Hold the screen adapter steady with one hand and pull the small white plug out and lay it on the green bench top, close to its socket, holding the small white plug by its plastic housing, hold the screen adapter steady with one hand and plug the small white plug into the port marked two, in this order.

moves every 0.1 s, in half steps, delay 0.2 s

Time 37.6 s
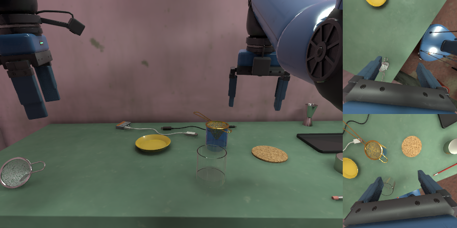C517 R547534368502599515595502469094e534501284 L435526343505599509531508405094e432494262

hold
B501501498
B505503494
B511505487
B516508481
R497502505 B520511475
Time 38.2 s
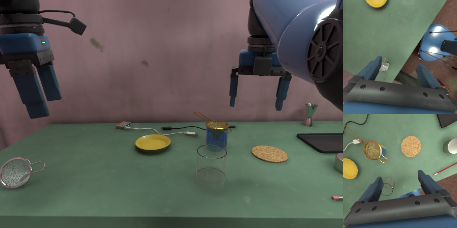C517 R548534368502599515595503468094e534501285 L435525344505599510530508405094e431494263

B525513470
B529514466
B531515462
B533516459
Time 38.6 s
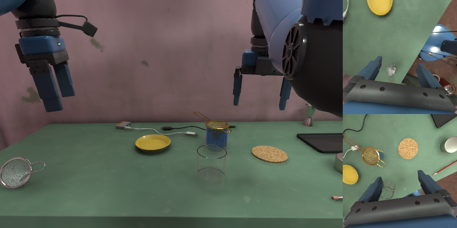C517 R551534370504599515592503460094e531501287 L437526356505599509522508403094e427494274

B535517457
B536518456
B535517457
B534517459
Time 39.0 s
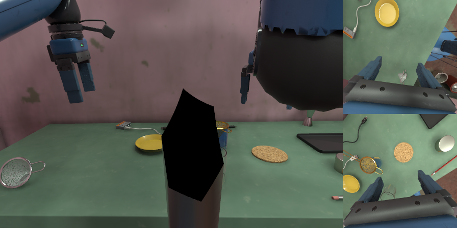C517 R557534372505599514586503449094e527501293 L442526372506599508509508401094e422494292

B532516461
B530515463
B526513468
L502498498 B522511473
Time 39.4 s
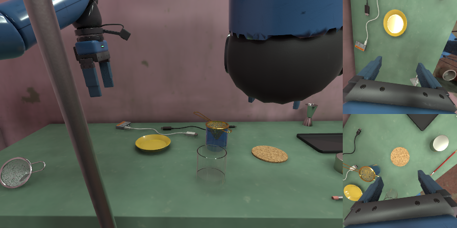C517 R562534374507599513579502439094e523501299 L448526389508599507497507400094e419494311

B517509478
B512506484
B507504491
hold
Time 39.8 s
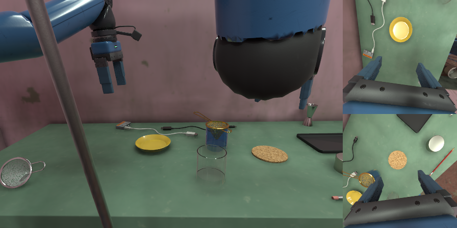C517 R566534375508599512574502433094e521501303 L454526398508599506489507401094e418494324

hold
hold
hold
hold
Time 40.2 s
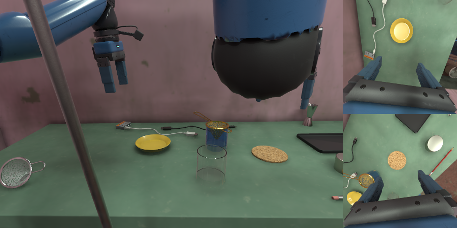C517 R567534374508599513573502432094e520501304 L454526399508599507488508401094e418494327

hold
R488498526500498498500 L496500511498500498500
R476494554501496494496 L491496522495500495500
R466492576503494491500 L489496530495500493500
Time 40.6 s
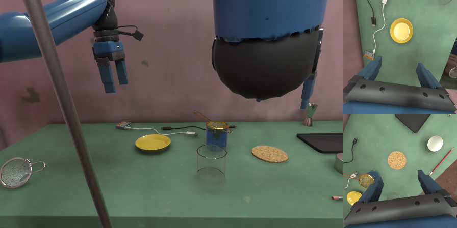C517 R567534375508599512573502432094e520501304 L454526399508599506488507401094e418494327

R454490589503494491493 L486496537494502491497
R444488592503494491500 L482494539494500489500
R437486589505492491497 L480492538494500489495
R432484584507492491500 L479490536494500491500
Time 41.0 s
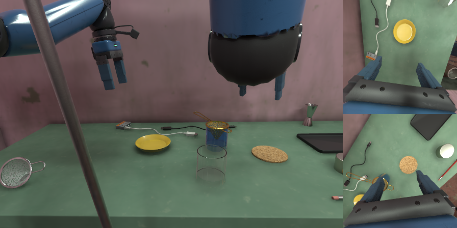C517 R558532393514598514576499435087e521499312 L452525406514599502488504401094e417492333

R430482578507492491500 L479488536496500490496
R425480575507492493500 L479486534496500488500
R420480572507492493495 L479486532496500488500
R416480568507492493500 L477486532496500488500
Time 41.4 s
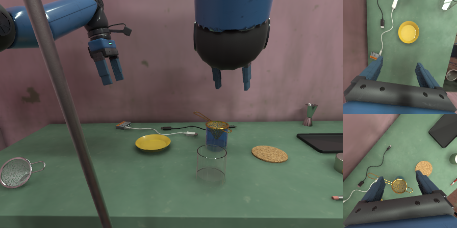C517 R543529411520596519580495440084e517495324 L447523414522598498488500401088e415487340

R413478563507492495497 L475486532496498488497
R410476557509492494500 L475484530496498488500
R407476553509492494500 L473484531498498490500
R404476548510492496500 L472482529498498490500
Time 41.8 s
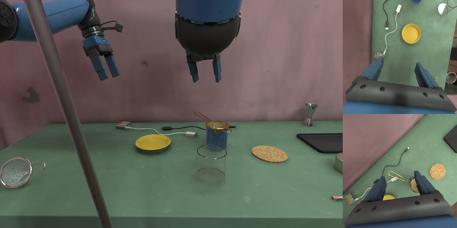C517 R525524426524594525583494444076e510491333 L442520422531595495489498401085e411483347

R404474544510492496495 L474482527498500488497
R401474538510492496500 L472480527500498488500
R398474535508490497497 L470480527500498488500
R397474529508490499500 L472480525498498488500
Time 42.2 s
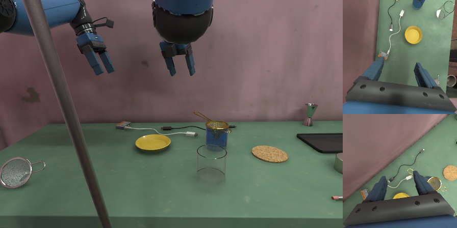C517 R504519437526591533586494449071e501485340 L436516428539592493489497401082e407478353

R397472525510492498500 L471480523500498490500
R396472521510492498500 L469478523500498490500
R395472517510490498500 L469476523500498488497
R394472511510490498500 L469476521500496488500
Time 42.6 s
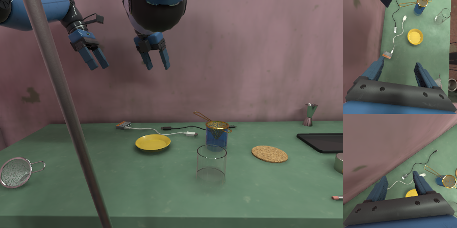C517 R481514444525588540589496454068e491480345 L430512434546588494491498400082e402473358

R394470509510490500497 L471478519500496490500
R393470505510490500500 L471476521502496489500
R397472502510490500500 L471476519502496488500
R417478503508492501500 L480480515502498489500
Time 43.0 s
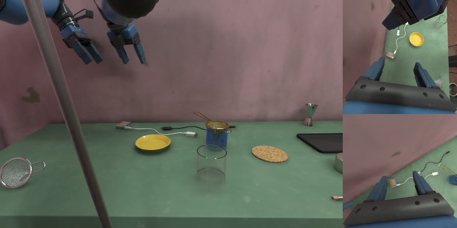C517 R457507447523585548592498461068e480473347 L423507439554584495493498400079e397468362

R442484503506494501500 L489486510501498494500
R472490502 L499492506
R494496501
L504500499500500500500
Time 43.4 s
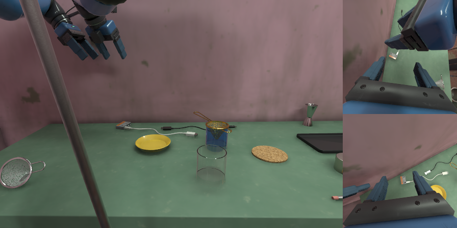C517 R441503448520582554594500466065e470467348 L419503442560580497495500400079e393463365

hold
hold
hold
hold
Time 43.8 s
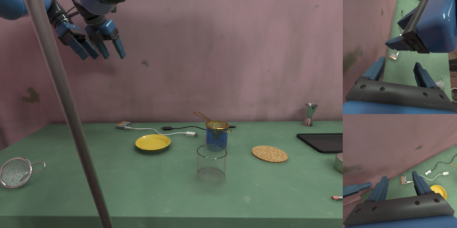C517 R441503448520582554594500466065e470467348 L420503442560580497495500400079e393463365

hold
R500502500 L500502498
R500508500e500510500 L500508498e500510500
R500518500e500520500 L500518500e500520500
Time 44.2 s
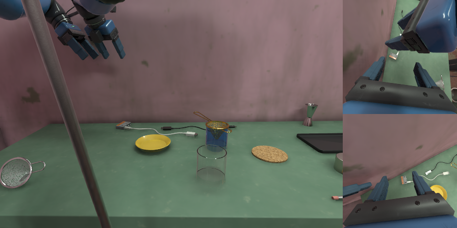C517 R441503448520582554594500466065e470467348 L420503442560580497495500400079e393464365

R500528498e500530500 L500526500e500528500
R500536500e502536500 L500536500e500536500
R500544500e502542500 L500544500e500542500
R500552500e502546500 L500552500e500544500
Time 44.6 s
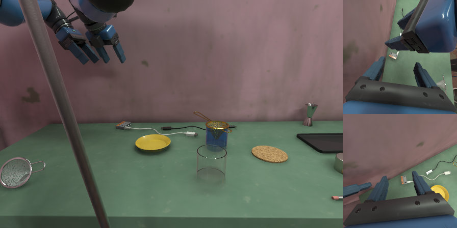C517 R441508448520582554594500466065e470471348 L420508442560580497495500400079e393467365

R500548500e502544500 L500548500e500544500
R502544500e502544500 L500544500e500542500
R500540500e502542500 L500542500e500542500
R500540498e500542500 L500540500e500542500
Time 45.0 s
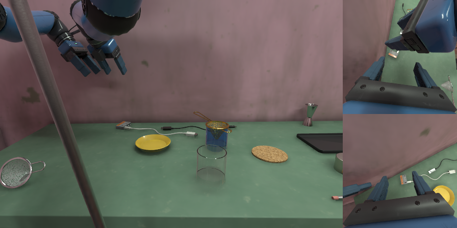C517 R441519448520582554594500466065e470480348 L420519442560580497495500400079e393477365

R500540498e500542500 L500540498e500542500
R500540500e500542500 L500538498e500542500
R500540500e500542500 L502540500e500542500
R500540500e500542500 L502542500e500542500
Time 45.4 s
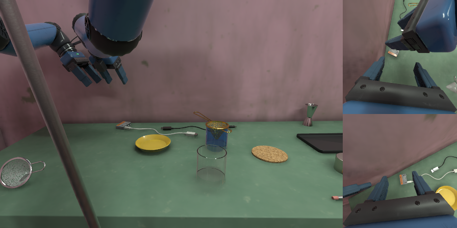C517 R441529448520582554594500466065e470490348 L419529442560580497495500400079e393486365

R500540500e500542500 L500540500e500542500
R500542500e500544500 L500542500e500542500
R500544498e502544500 L500544500e500544500
R500542498e502544500 L500542498e500544500
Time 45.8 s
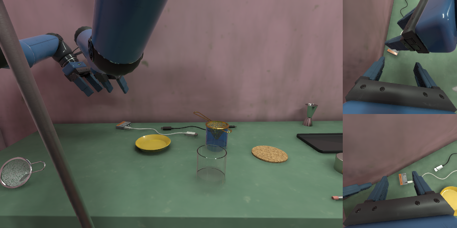C517 R441538448520582554594500466065e470499348 L420538442560580497495500400079e393496365

R500538500e500542500 L500540498e500542500
R500540500e500542500 L500540500e500542500
R500544500e502544500 L500542500e500542500
R500544500e502544500 L500542500e500542500
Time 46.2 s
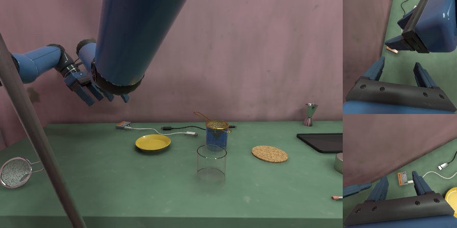C517 R441547448520582554594500466065e470509348 L420547442560580497495500400079e393505365

R502542500e502544500 L500542500e500542500
R500538500e500542500 L500540500e500542500
R500534498e500542500 L500534498e500542500
R500526498e500538500 L500526498e500538500
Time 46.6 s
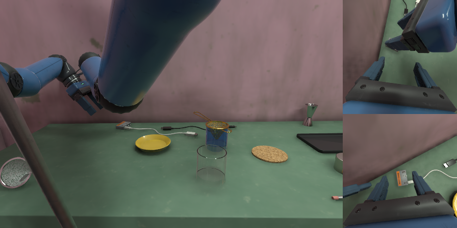C517 R441557448520582554594500466065e470518348 L420557442560580497495500400079e393515365

R500516498e500524500 L502516500e500524500
hold
L500500498
hold
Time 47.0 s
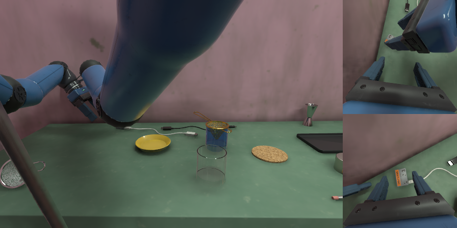C517 R441562448520582554594500466065e470526348 L420562442560580497495500400079e393522365

hold
hold
R506518511
R509536521500498500494
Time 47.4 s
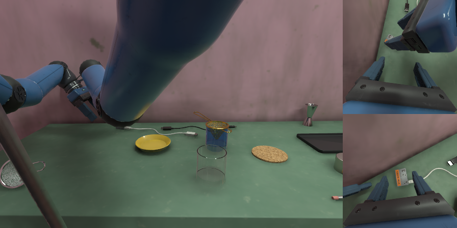C517 R441562448520582554594500466065e470526348 L420562442560580497495500400079e393522365

R509542519
R506542513500500500491
R503536508
R500524502
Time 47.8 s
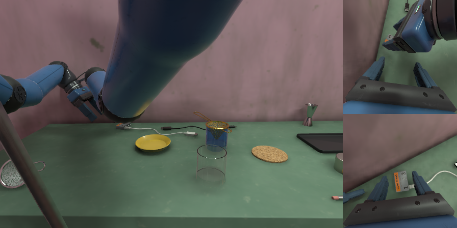C517 R442569451519582554594500466063e471524350 L420562442560580497495500400079e393522365

R500512498
R500504498
hold
R500500500500500500460
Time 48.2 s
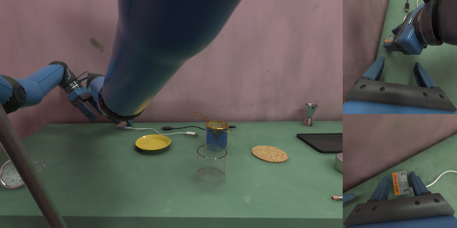C517 R443574452520582554594500466056e471523351 L419562442560580497495500400079e393522365

R500500500500500500460
R500498500500500500460
R500498500500500500460
R500500500500500500460
hold
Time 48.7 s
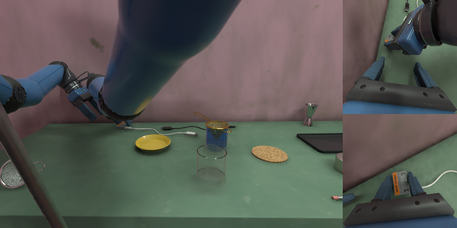C517 R443574452520582554594500466040e471523351 L420562442560580497495500400079e393522365

R500498498500498500500
R499498494500494500500
R498500488500490500500
R499498482500484502500
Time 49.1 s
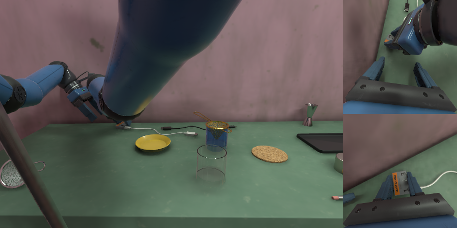C517 R443574452519582554594500467039e471523351 L419562442560580497495500400079e393522365

R498498476500478500500
R498500476500476500500
R496500476500476500500
R497500480500480500500
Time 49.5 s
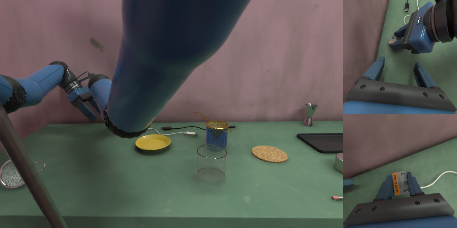C517 R442574448511582556598500481039e474531346 L420562442560580497495500400079e393522365

R500500486500486500517
hold
R500500498
hold
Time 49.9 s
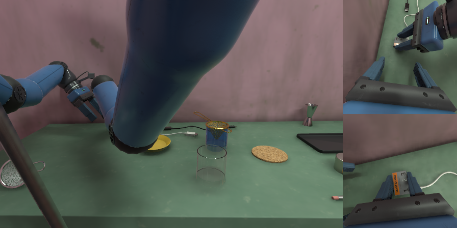C517 R442574444504582557600500494040e478537341 L420562442560580497495500400079e393522365

hold
hold
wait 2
R504478499
R508458497
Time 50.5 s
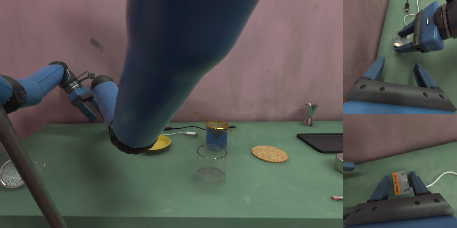C517 R441574444504582557600500494056e478537341 L420562442560580497495500400079e393522365

R515456494495508507500
R521464491486520514500 L502498500
R524474488478534524500 L504500499
R524484486469544533500 L508500499
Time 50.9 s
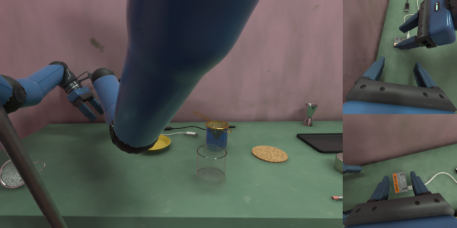C517 R443567443503583556600502491056e478537342 L419562442560580497495500400079e393522365

R522492486466548538500 L512500500
R520494485464552540496 L518500499
R518496485462552541500 L524500498
R516498485462552541493 L528500498
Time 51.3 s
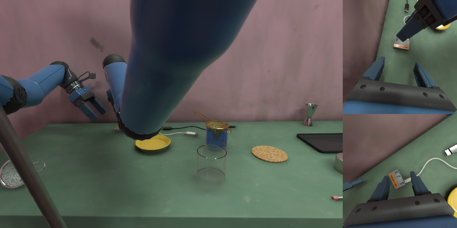C517 R448563440497593537589519459056e481532348 L421562442560580497495500400079e394523365

R514498486464552540500 L530500497
R510498488464552540497 L530500497
R507498491464552540500 L530500497
R507498491464550540500 L530502497
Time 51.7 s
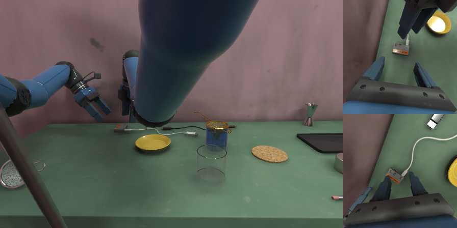C517 R452563437477596516557526422049e487528354 L427562441560580497495500400079e396524364

R505498493466548538500 L528502498
R505498495469544533496 L524500498
R503496495474536528500 L516500499
R504496497481526521500 L510500498
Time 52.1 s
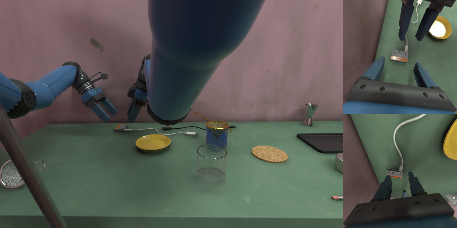C517 R453563435453588504516513402046e495528356 L433563441560580497495500400079e400525364

R502498498490514512500 L506500499
hold
R500500500
hold
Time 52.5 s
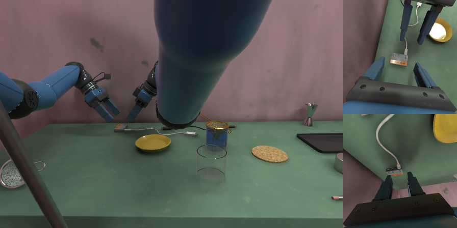C517 R454562435440580503495500400042e499530355 L436563441560580497495500400079e401525363

R498502500502500500495 L502500498500502500497
R488510502 L512514498
R478520502500500500489 L522530498
R476526502 L522538498
R480528501500500500497 L516540499500500500494
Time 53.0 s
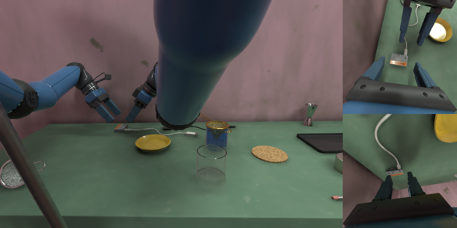C517 R453563435440580504494500400039e499530355 L437564441560580496494500400079e401525363

R488526500 L510534498
R496520499 L504524499
R500510500 L500512500502500500500
hold
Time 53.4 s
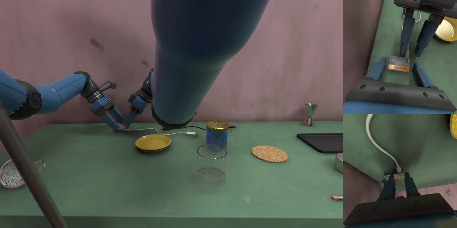C517 R448569435440580503494500400028e497530355 L441573440560580496494499400071e403525363

hold
L500500500500500500460
L500500500500500500460
L500498500500500500460
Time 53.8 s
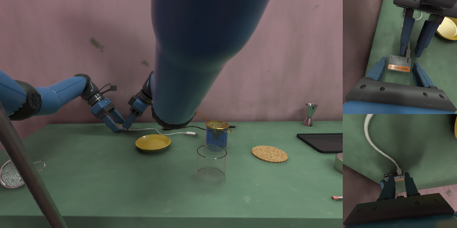C517 R448571435439580504494500400028e497530355 L441574441560580496494500400071e403526363

hold
L500498498500500500460
L500500498500500500490
L500500500500500500490
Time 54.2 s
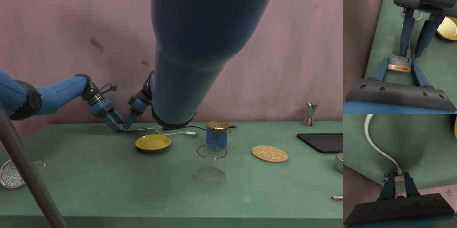C517 R448571435439580503494500400028e497530355 L441574441560580496494500400059e403526363

L500500500500500500490
hold
hold
hold
hold
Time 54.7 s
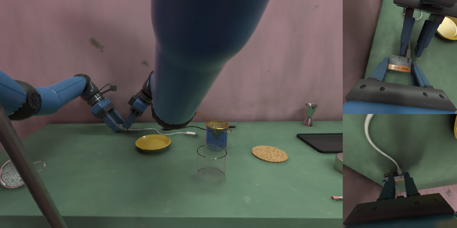C517 R448571435439580503494500400028e497530355 L441574440560580496494500400059e403526363

R500510498500502500492
R499520496500502500472 L502502500
hold
R500504500
hold
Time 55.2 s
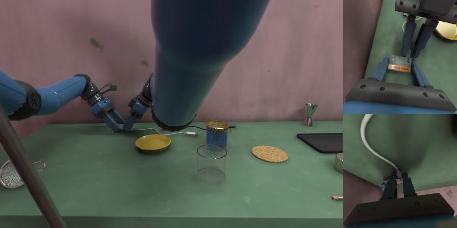C517 R448573435440580504493500400013e497531354 L441574441560580496494500400059e403526363

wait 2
R504500499 L498502500
R508500501 L496502501
R512500500
R518500499
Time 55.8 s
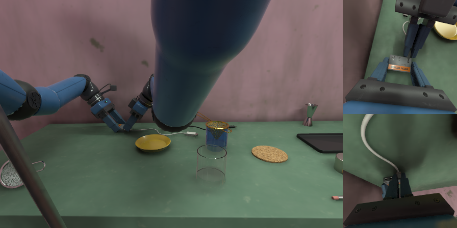C517 R448573435439579504493500400010e497531354 L441574440560580496493500400059e403526363

R524500498
R526502500499500496500 L494502501
R520502499 L498502500
R512502500
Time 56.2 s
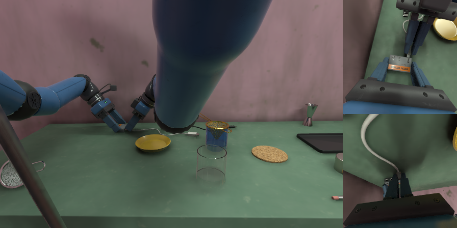C517 R452573435439579504493500400010e498532353 L441574441560580496494500400059e403526363

R508502501
R504502499
R502500500
hold
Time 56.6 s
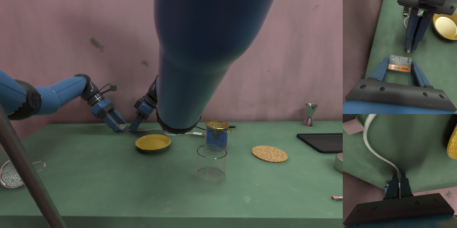C517 R454574435440580504494500400010e500532353 L441574441560580496494500400059e403526363

hold
hold
R500500500500500500518
hold
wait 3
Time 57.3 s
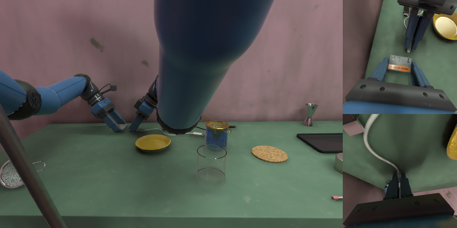C517 R454574435440580504494500400011e500532353 L441574441560580496494500400059e403526363

hold
R500488500500500500507
R500466500
R500458500500500500503
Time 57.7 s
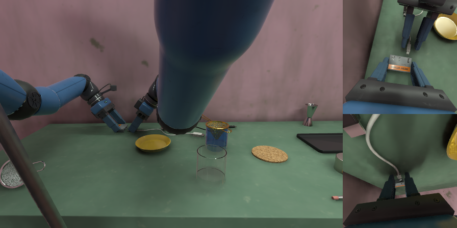C517 R454574435440580504494500400028e500532353 L441574441560580496494500400059e403526363

R500466500
R500478500
hold
hold
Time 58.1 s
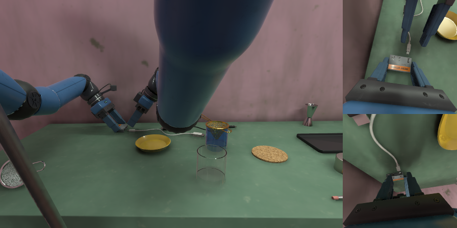C517 R454567435440580504493500400038e500532354 L441574441560580496494500400059e403525363

hold
R498514500500500500497
R494526501500500500487
R494532501
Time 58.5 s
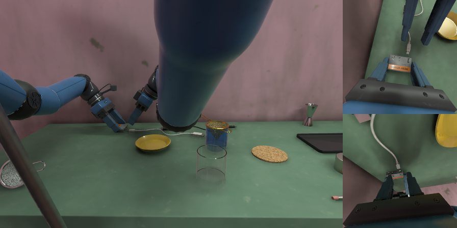C517 R454565435440580504494500400038e500531354 L441574441560580496494500400059e403526363

R496530501500500500482
R498526500
R500518498
R500508500
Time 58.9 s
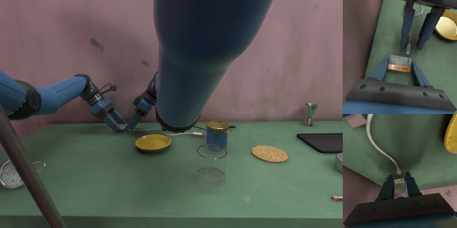C517 R453572435440580504494500400026e499532354 L441574441560580496494500400059e403526363

R500502500
hold
R500500500500500500480
hold
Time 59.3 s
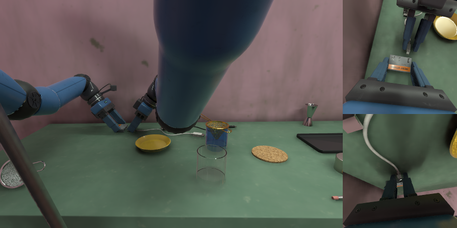C517 R453574435440580504494500400020e499532353 L441574441560580496494500400059e403526363

hold
hold
hold
hold
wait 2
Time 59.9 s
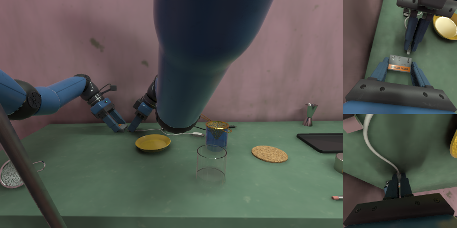C517 R453574435440580504494500400010e499532353 L441574441560580496494500400059e403526363

R502496502
R503494506
R500492514
R499494520
R496496523
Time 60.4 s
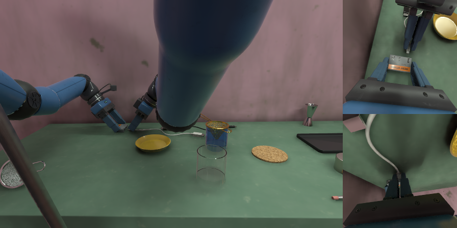C517 R453574436440580504494500400010e499531354 L441574441560580496494500400059e403526363

R493500521500500502500
R490502516
R491502509
hold
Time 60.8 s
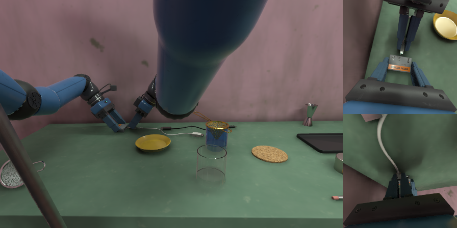C517 R452573440439579504494500400010e499525359 L441574441560580496494500400059e403526363

R498498502
hold
hold
hold
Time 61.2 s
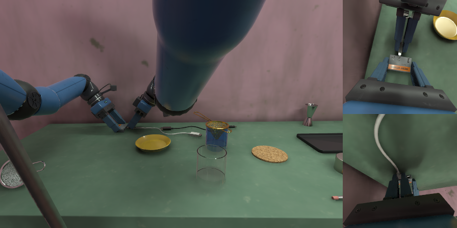C517 R451573441439579504494500400010e498524360 L441574441560580496494500400059e403526363

R498500500500500498500
R494502501499500496500
R492500501
R492500501 L502502500
R490500500500500502500 L504502499
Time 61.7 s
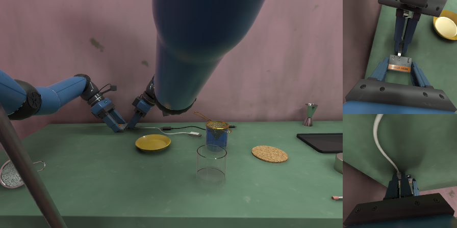C517 R451573441440580504494500400010e497523360 L441574441560580496494500400059e403526363

R490500500 L506502499
R488500500 L508502499
R486500498501500504500 L510502498
R484500499 L512502498
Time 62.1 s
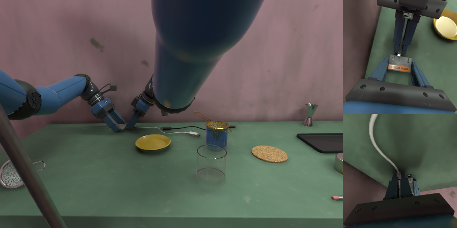C517 R450573442441580504493500400010e497522360 L441574441560580496494500400059e403526363

R482500499501498506500 L514502498
R478500500 L516502497
R478500500499500506500 L518502497
R480500499
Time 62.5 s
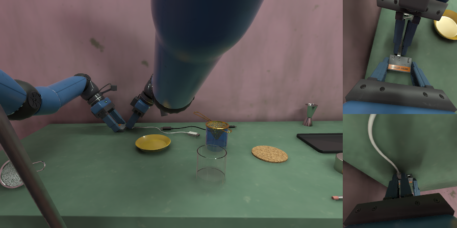C517 R449573442440580504493500400010e497522360 L441574441559581497494500400059e403526363

hold
R488500498500498502500 L512502496
R495500497502498500500 L506502497
R502500498502500500500 L504502497
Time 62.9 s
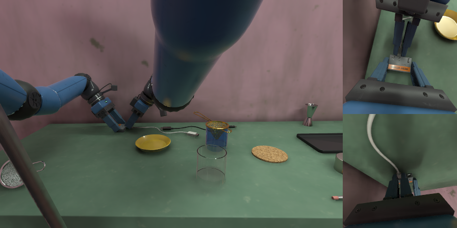C517 R448573442440580504493500400010e496522361 L441574441559581497494500400059e403526363

R506500497500500500500 L502502498
hold
R504500499
hold
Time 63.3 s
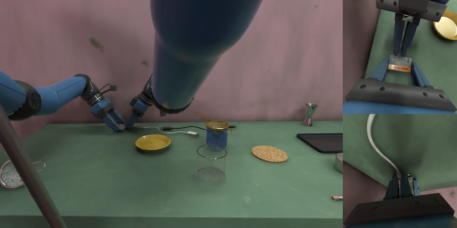C517 R449573442440580504494500400010e496523360 L441574441560580496494500400059e403526363

hold
R500500500500500498500
R496500501500500498518 L498502500500500500514
hold
L500502500
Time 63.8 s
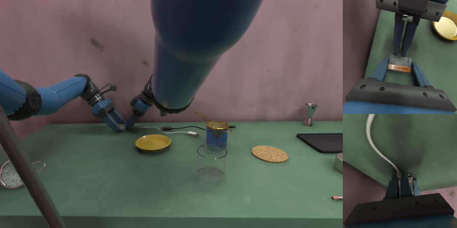C517 R449573441440580504494500400010e496522360 L441574440560580496493500400059e403526363

hold
hold
hold
R502496500 L500494500
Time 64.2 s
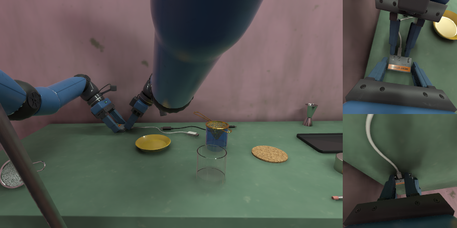C517 R448574441441580504494500400028e496522360 L441575440560580496493500400072e403526363

R502480498 L498480498
R506460497500500500507 L493460497500500500504
R515440492 L485440494
R526426486500500500512 L474426490
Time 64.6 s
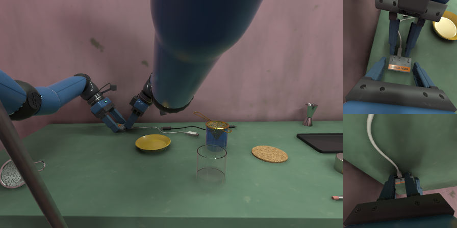C517 R449572442441580504494500400028e496522360 L441573441560580496494500400073e403526363

R538424482 L463424486
R543430479 L455430483500500500503
R540446481 L459446484
R530464485 L468464489
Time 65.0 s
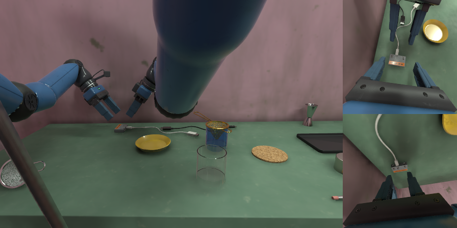C517 R454557439441581504493501400040e499525359 L435558439560580497494500400077e400526362

R517482491 L483482495
R506494497498500500503
R500500500
hold
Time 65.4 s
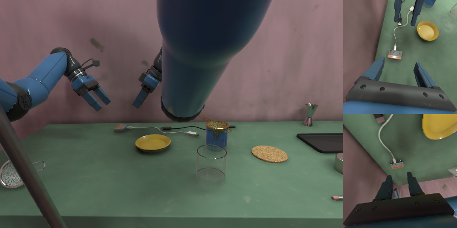C517 R461548436441581504493501400040e502527358 L428550436560580497494500400080e397526362

hold
hold
hold
hold
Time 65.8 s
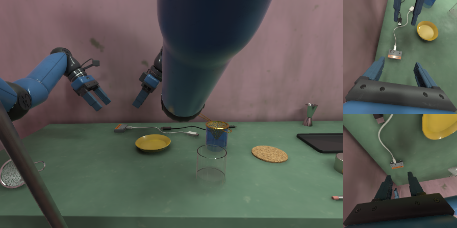C517 R461549436441581504493500400043e502527358 L428550436560580496494500400080e397526362

hold
hold
hold
hold
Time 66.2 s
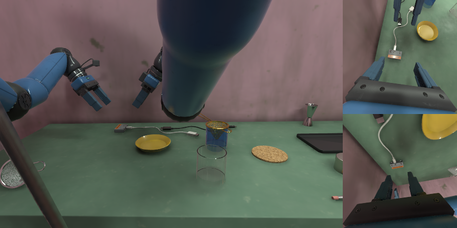C517 R461549436441581504493500400043e502527358 L428550436560580496494500400080e397526362

hold
hold
hold
hold
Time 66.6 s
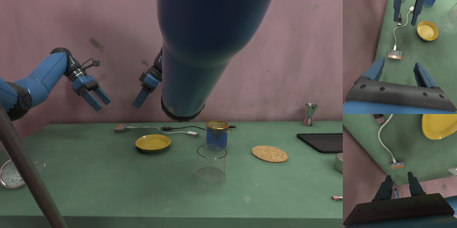C517 R461549436441581504493500400043e502527358 L428550436560580496494500400080e397526362

done
